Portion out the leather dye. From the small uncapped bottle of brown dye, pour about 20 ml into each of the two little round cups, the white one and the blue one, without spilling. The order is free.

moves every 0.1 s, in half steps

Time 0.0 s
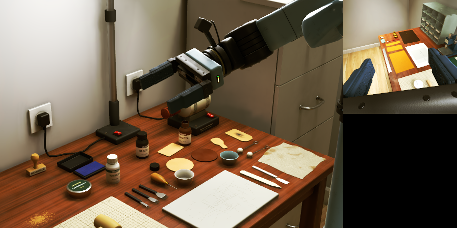C525 R493608507418529450445488583094e638540521

R500498500
R502504510500502500500
R505512527499508497500
R507520550498514495500
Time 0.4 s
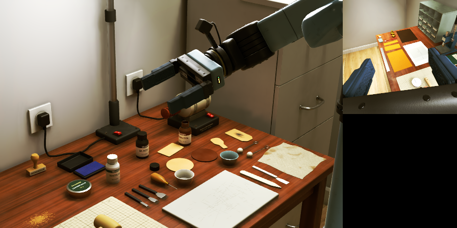C525 R494610511417530453448489585094e639540521

R510530571497520492497
R511538588496524489500
R513542596496526489496
R514544600496526489500
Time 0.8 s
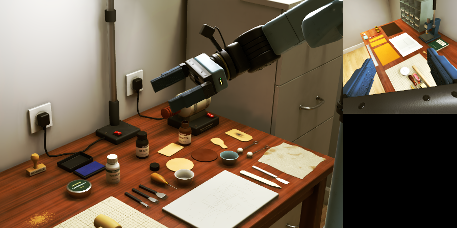C525 R496619530412535467463495593090e638540521

R513544602496526489500
R514544600496528489500
R514542600496528489497
R515544601496528489500
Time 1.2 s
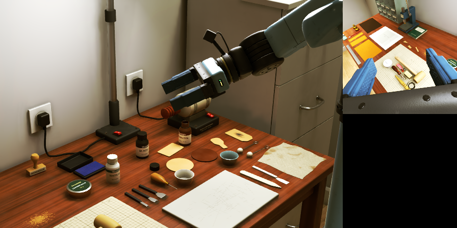C525 R499629552410541483482500598087e634539522

R515546601497528488500
R516544599497526488500
R516544599496526489500
R517544602495528488500
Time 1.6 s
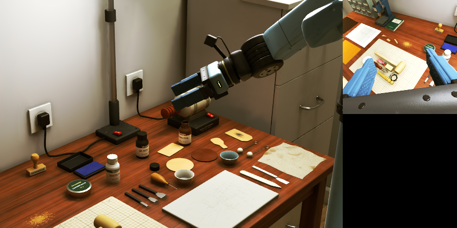C525 R503639573412548499501504600087e627540526

R516544599495528488497
R516544599496528489500
R517542602498528490495
R518542600497528488500
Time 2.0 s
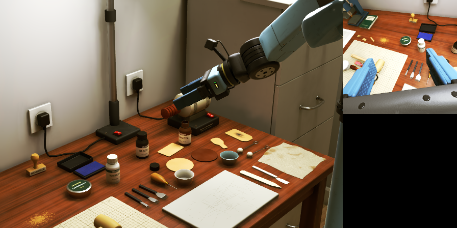C525 R507649595418555515522506597087e617541531

R519544598496528489500e445510526
R518544600496528489500
R517544597496526489500
R520542601496528489500
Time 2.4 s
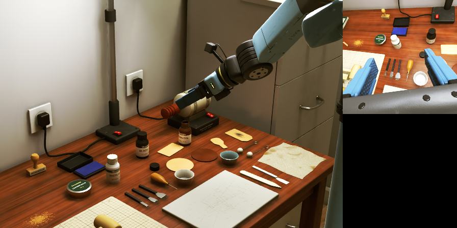C525 R511659617427562529541507591082e605543538

R519544598496528489496
R519542598497526488500
R521542599497526488500
R520542596496528489500
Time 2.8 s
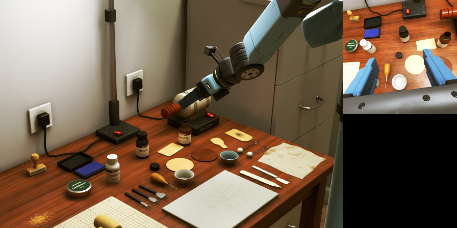C525 R515669638439569540559505581078e594548547

R520544596496528489500
R518546596496526489500e442536550
R514550594498524490495e441542553
R508556588497522492500e444546560
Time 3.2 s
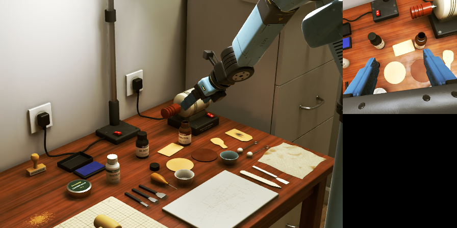C525 R519680659453574548573502568078e582556559

R505562585497520492493
R500562573499516493500
R493560556500512496500
R488548539
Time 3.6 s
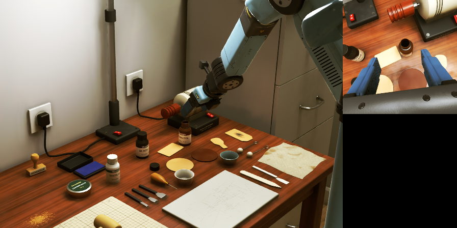C525 R518694673461577551580500560071e571567571

R489534523500502500500
R493518510
hold
hold
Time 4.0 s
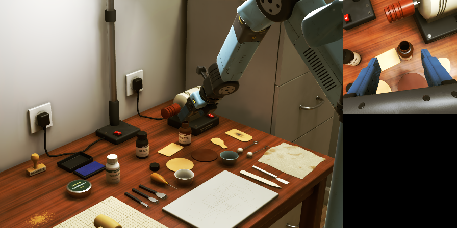C525 R517698675462577551580500560071e566571574

hold
hold
hold
hold
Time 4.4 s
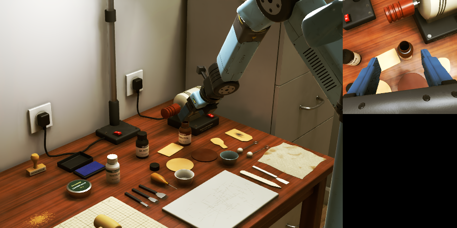C525 R517698675461577551580500560071e566571574

R501494498
hold
hold
hold
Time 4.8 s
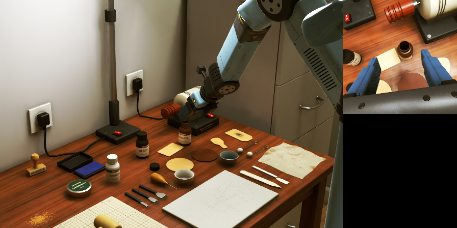C525 R517698675461577551580500560071e567571574

R502500501
R503510508
R503524517500500500494
R499542524
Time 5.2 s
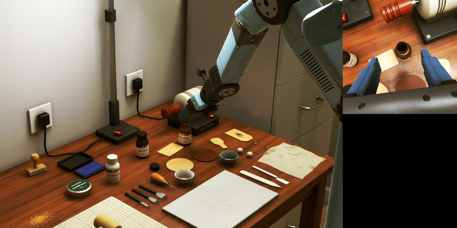C525 R517701678461577551580500560066e565573575

R496556527
R488564525500500500494
R484562523
R481554524500500500497
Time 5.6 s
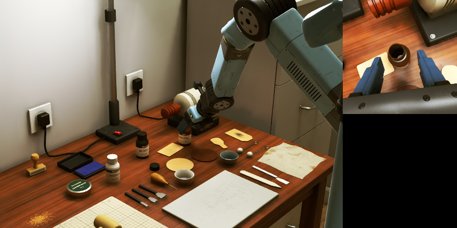C525 R515715683462577551580500560056e556585581

R482542523502500501496
R487528518
R490518511
R494510508
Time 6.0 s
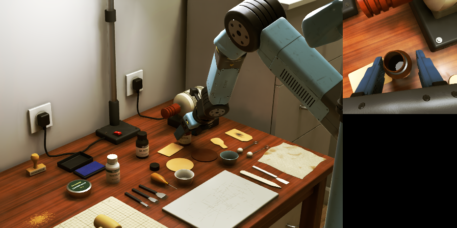C525 R512722687461576551580500560055e551593585

R494506504
R498500504
hold
hold
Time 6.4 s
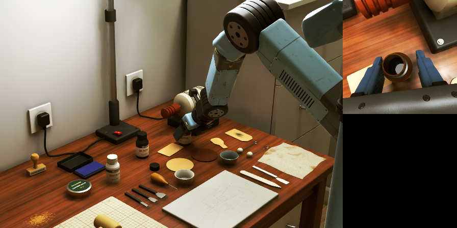C525 R511723688461576552580500560055e550594586

R499498497500500500494
hold
hold
R500496500501500498494
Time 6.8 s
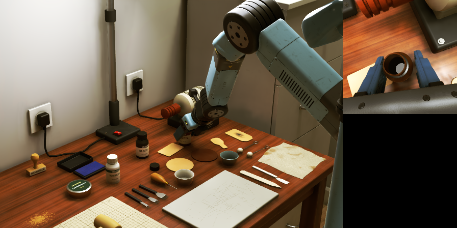C525 R511723688461576552580500560045e550594586

hold
R500496500500500500494
hold
hold
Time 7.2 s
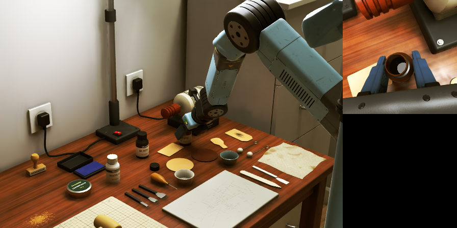C525 R511722688462576552580500560042e551594586

hold
R501500498500500500494
hold
R499502497
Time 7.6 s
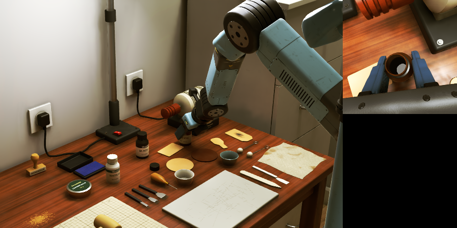C525 R511722688462576552580500560040e550594585

R499502497498500499504
hold
hold
R500484496
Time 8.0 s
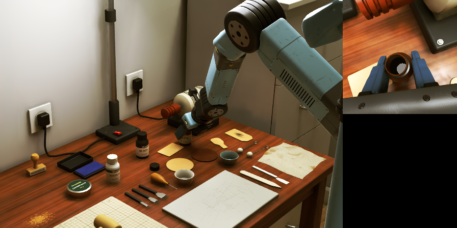C525 R511722688462577552580500560040e551593586

R502468492498500499500
R503464484495500496500
R502476474492498494500e549464513
R502480472492498494500e557466521
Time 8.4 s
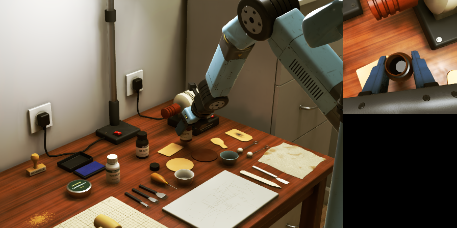C525 R512716684464580548580500560040e558586587

R501480471494498495500e546470511
R502478472492498494500e511478486
R502484459489496490500
R506492443485496486500
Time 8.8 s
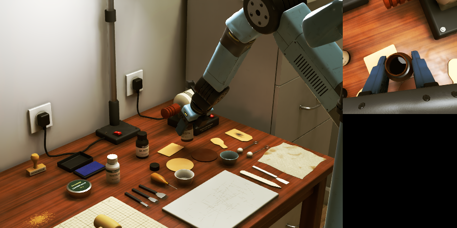C525 R512713676468585542578499562040e561582584

R506494434484496483500
R509496427480496481500
R512494412476494477500
R510492402473494473500
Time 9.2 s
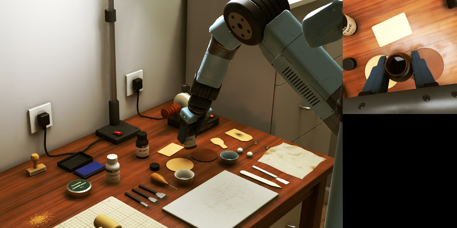C525 R514713660479594527576498565040e549582566

R509490400473494473500
R511490401472494475500
R511490401472494475500
R511492401472494475500
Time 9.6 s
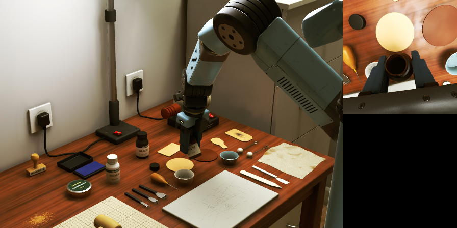C525 R516711639496600507573498569040e542583552

R509492400472494475500
R509496409473494478500
R506506419477494480500
R506512438483494485500
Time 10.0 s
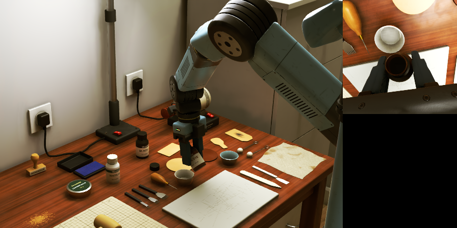C525 R518712621512599490569499572040e538584544

R503514457487496489500
R502508477
hold
hold
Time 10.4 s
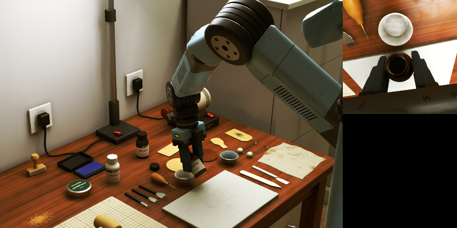C525 R518714616515598486569500573040e537585543

hold
hold
hold
hold
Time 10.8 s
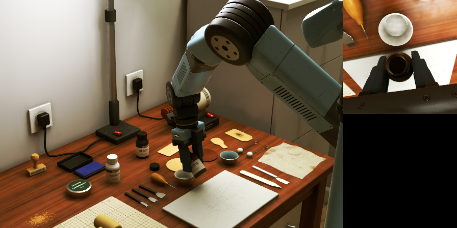C525 R518714616515598486569500573040e537585543

hold
hold
hold
R503504499493500492500
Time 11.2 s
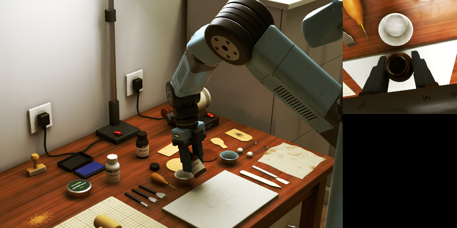C525 R518714616516598485569500573040e537585543

R504512497486500484500
R506518496479500479500
R507518495476500475500
R504520495476500473500
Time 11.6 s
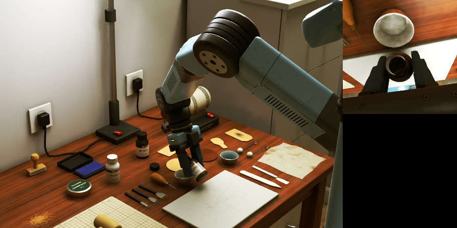C525 R519718616531590471569500573040e531595548

R504518495475500474500
R504508497477500478500
R504500497481500480500
R502496496487500485500
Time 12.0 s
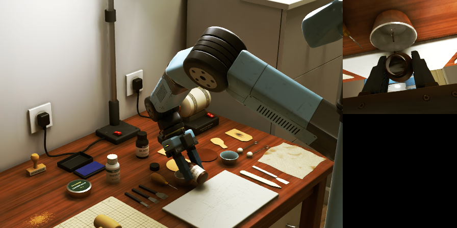C525 R520720615545579458568500573040e526606556

R501498498491500491500
R500496500494502495500
R500498500494500495500
R501496498494500495500
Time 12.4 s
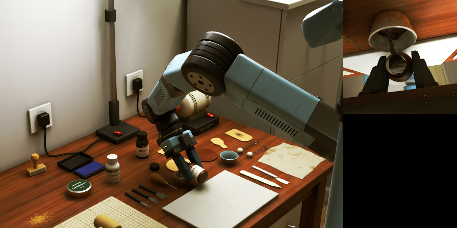C525 R520720615549574454569500573040e525610558

R501496498495500493500
R501496498496500494500
R501496498494500495500
R500496500494500495500
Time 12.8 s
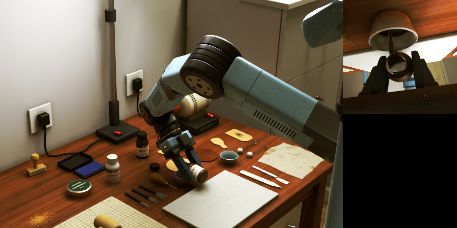C525 R520719615552570451569500573040e524613560

R500496500495500493500
R501496498496500494500
R501496498495500496500
R500498500505500504500
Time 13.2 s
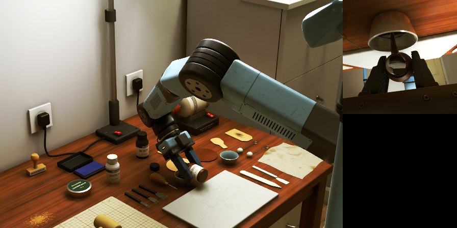C525 R520720615554567449569500573040e523615561

R500500500514500513500
R498498499519500520500
R497500501522500524500
R497498501524500525500
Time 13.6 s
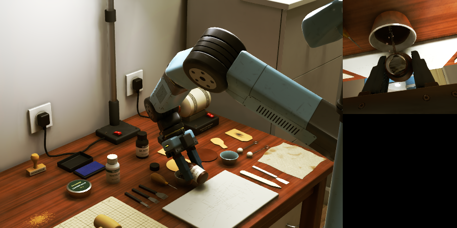C525 R520720615543581459569500573040e526607556

R496498503525500526500
R496496503525500526500
R496494503524500525500
R496494503517500520500
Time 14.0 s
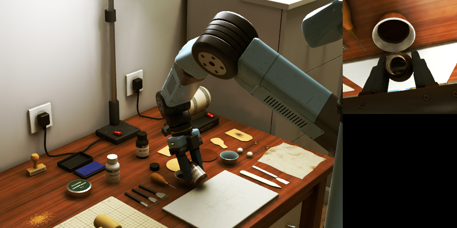C525 R519720616527593474569500573040e530596550

R496494503514500513500
hold
R500494500503500504500
hold
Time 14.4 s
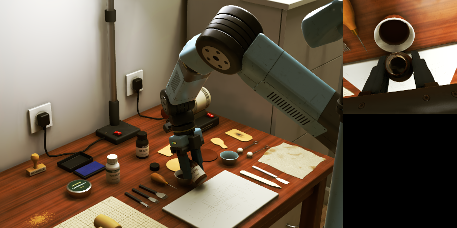C525 R519719616522595479569500572040e532592547

R501496498500500500500
hold
R500498500
hold
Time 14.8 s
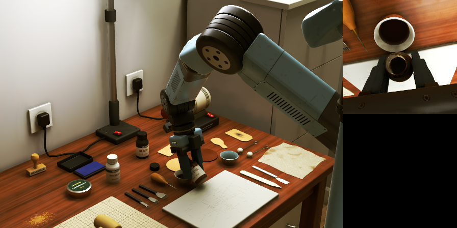C525 R519720616523595479569500572040e532592547

R498500499
hold
R500498500
hold
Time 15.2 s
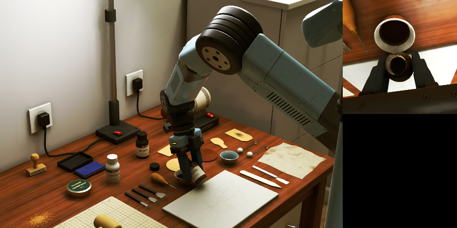C525 R519720616523595479569500572040e532593548

hold
R510484507e503496499
R524472519e509490504
R543470534
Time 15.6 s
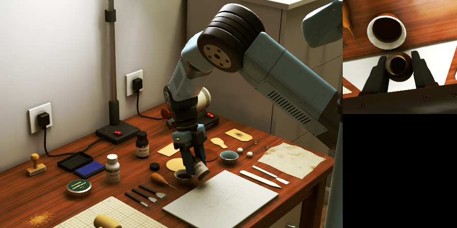C525 R522717619523595479569500572040e533591548

R559478549
R571486559
R578494565
R581498566
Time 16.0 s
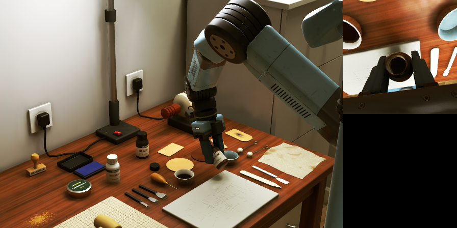C525 R538715632522595478569500572040e538590557

R579498565
R573496560
R561496552
R544498537
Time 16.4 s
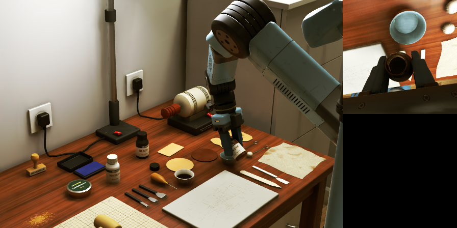C525 R552715644522595478569500572040e542590568

R529498523
R514496511
hold
hold
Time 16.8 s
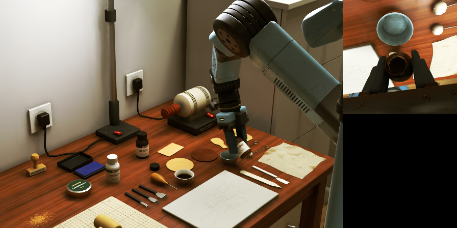C525 R555715647523595479569500572040e543591571

hold
hold
hold
R499496497
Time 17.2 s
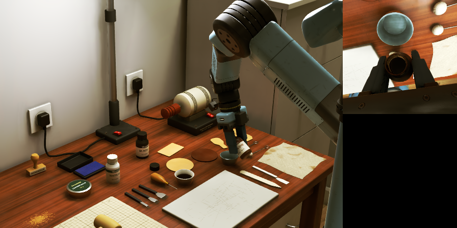C525 R555715647523595479569500572040e543591571

hold
R501496498
hold
hold
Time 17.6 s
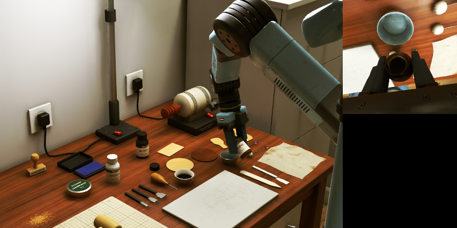C525 R555715646523595479569500572040e543591571

R501500498495500496500
R504502497491500491500
R505506498487500485500
R506510496483500480500
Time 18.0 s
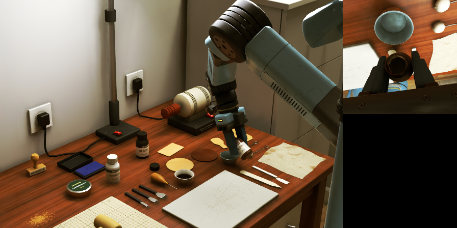C525 R556716646530591472569500572040e541595573

R504512497478500476500
R504512495475500474500
R504512495475500474500
R504512497475500474500
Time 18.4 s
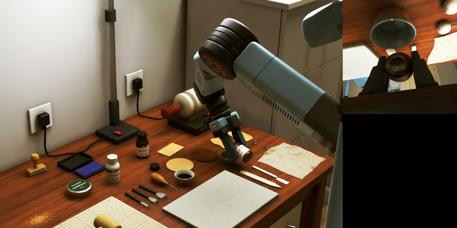C525 R557719645546577457569500573040e536608579

R501504498478500476500
R501498498483500480500
R501494498488500488500
R501496498493500492500
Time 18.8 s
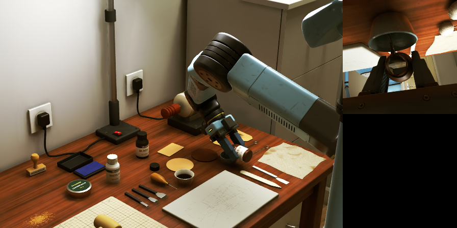C525 R557719645555566448569500573040e533618583

R501494498495500496500
R501494498495500496500
R500494500495500496500
R498496499495500496500
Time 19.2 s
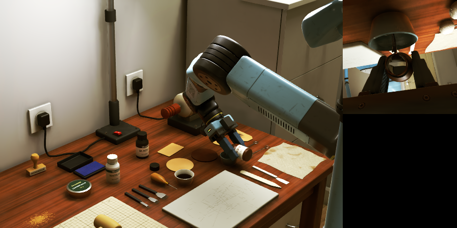C525 R557719645557562446569500573040e533620584

R501494498495500496500
R501494498497500496500
R500494500497500496500
R500494500495500496500
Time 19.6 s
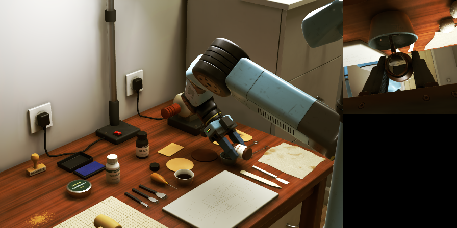C525 R557718645559559445569500573040e532622585

R500494500495500496500
R499494497495500496500
R499494497495500496500
R501496498495500496500
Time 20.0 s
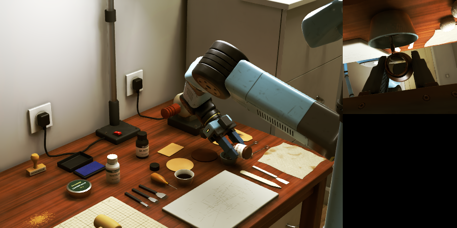C525 R557717645561555443569500573040e532624586

R500496500497500496500
R500494500497500496500
R500494500497500496500
hold
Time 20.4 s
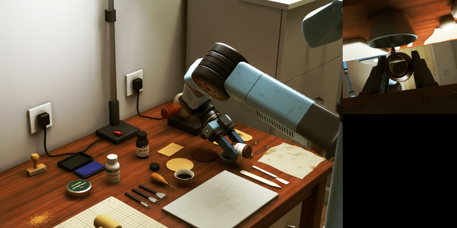C525 R557717646562552441569500573040e532626587

R501500498506500505500
R501506498513500515500
R499508497520500523500
R501508498525500526500
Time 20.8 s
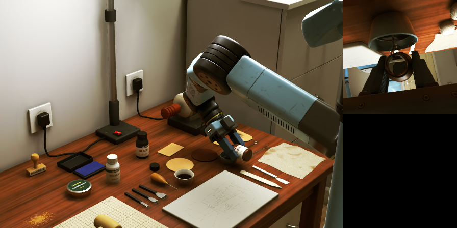C525 R557719645555565448569500573040e533620585

R500504500527500527500
R499502502527500527500
R497500501526500528500
R496498500526500528500e515444469
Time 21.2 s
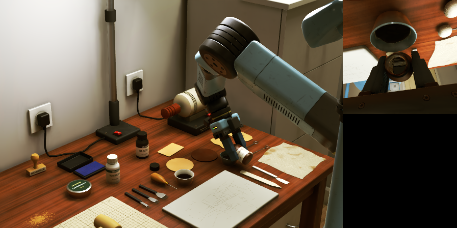C525 R556720646540583462569500573040e536607579

R496496503525500526500e518446471
R496494505525500526500e523444476
R496492505521500521500
R496494503514500516500
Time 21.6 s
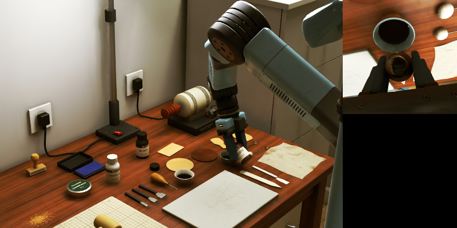C525 R555720647525594477569500572040e540596573

R497496501507500508500
R500496500
hold
hold
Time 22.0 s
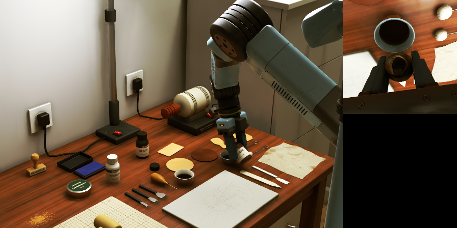C525 R555720647523595478569500572040e541594573

hold
hold
hold
hold
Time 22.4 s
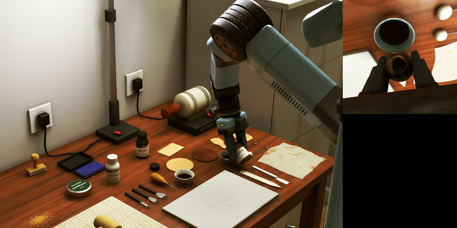C525 R555720647523595478569500572040e541594573

hold
hold
R496480503503500504500
R488462510506500505500
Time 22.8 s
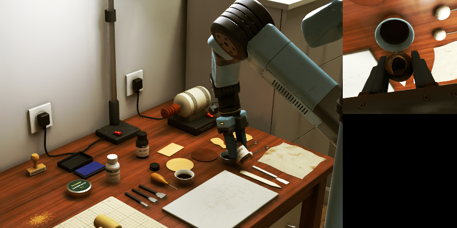C525 R555717647521596480569500572040e542593572

R476448522513502511500
R463450531517504515500
R454464540523504520500
R449488546526504524500
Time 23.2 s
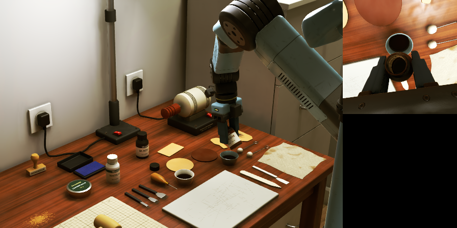C525 R546709655509599493571498570040e546586569

R447504550526506524500
R447508550526506524500
R445508549528506525500
R445508549528506525500
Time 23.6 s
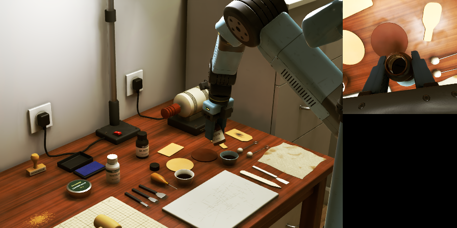C525 R535711666492599512574498567040e549584571

R445508549528506525500
R447506550528506525500
R447506550528506525500
R448506548528504525500
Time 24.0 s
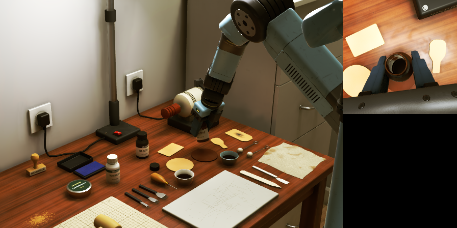C525 R523713677476592532578498563040e553584577

R456504541523504520500
R465502532518504518500e546496551
R469502527516502517500e561496561
R476508522512502512500e539504548
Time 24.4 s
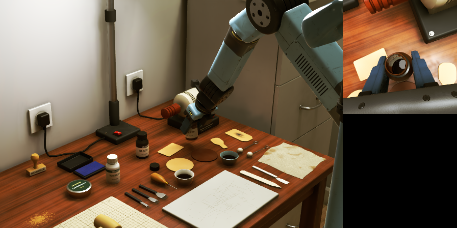C525 R516715684466583545579499561040e564583588

R482512518509504509500e481522506
R480514515510502507500e440534477
R483512516512502508500e435538473
R488516512508502506500e447536481
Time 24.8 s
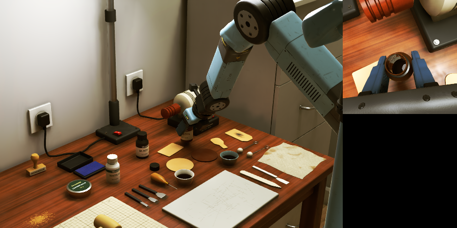C525 R512719687463578550580500560040e556589587

R492520507505500504500
R496516503
R500512500
R501504498
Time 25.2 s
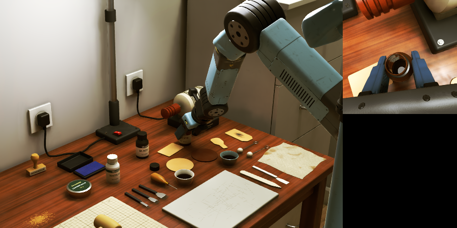C525 R511722688461577551580500560040e551593586

hold
hold
R500496500500500500500
hold
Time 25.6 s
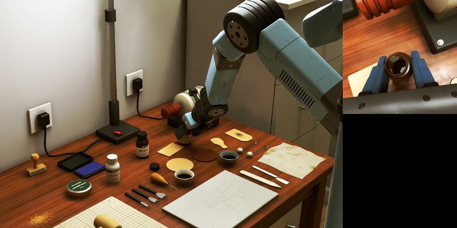C525 R511722688461576551580500560040e550594585

hold
R501498498
R501498498500500500514
hold
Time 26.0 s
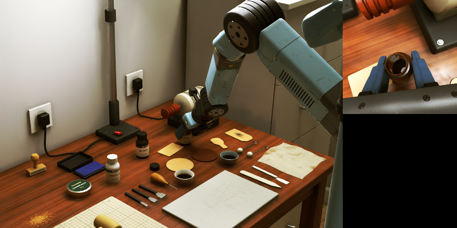C525 R511722688461576551580500560044e550594585

hold
hold
hold
R504488493
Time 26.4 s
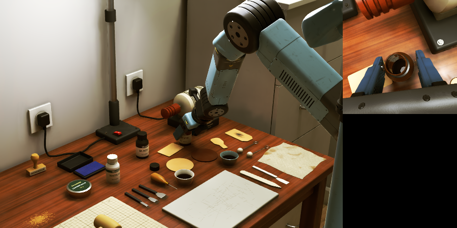C525 R511722688461577551580500560054e550594585

R509476486500502500503
R516458477
R524442469500500500507
R526426464
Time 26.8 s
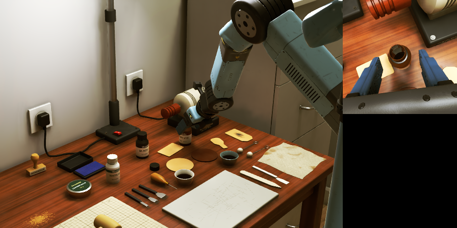C525 R515712683461576552580500559064e554586581

R526414464500500500511
R524408465
R522406468499500497509
R519414474
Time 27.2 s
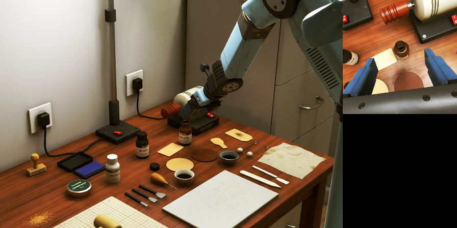C525 R520693676462577552580500559082e569570574

R517422479500500500503e584446488
R513442482e562462488
R511458487e540476491
R505476494e521488494
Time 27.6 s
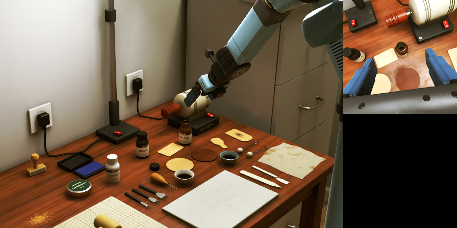C525 R523683672462577552580500559085e583561572

R502488496
hold
hold
hold
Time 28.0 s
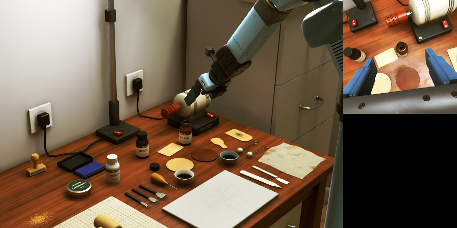C525 R523682672462577552580500559085e584560571

hold
hold
hold
hold
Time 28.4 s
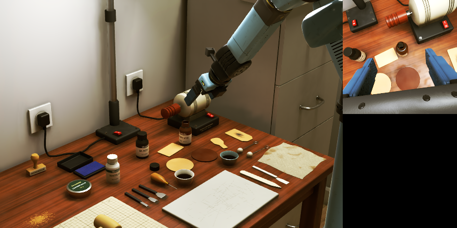C525 R523682672462577552580500559085e584560571

hold
hold
hold
hold
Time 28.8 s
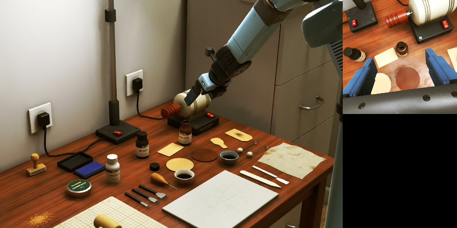C525 R523682672462577552580500559085e584560571

hold
hold
hold
hold
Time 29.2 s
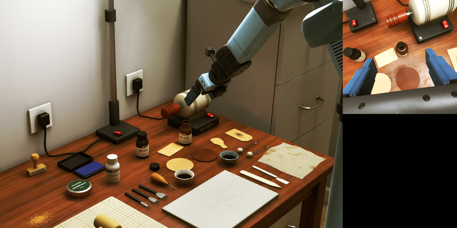C525 R523682672462577552580500559085e584560571

done
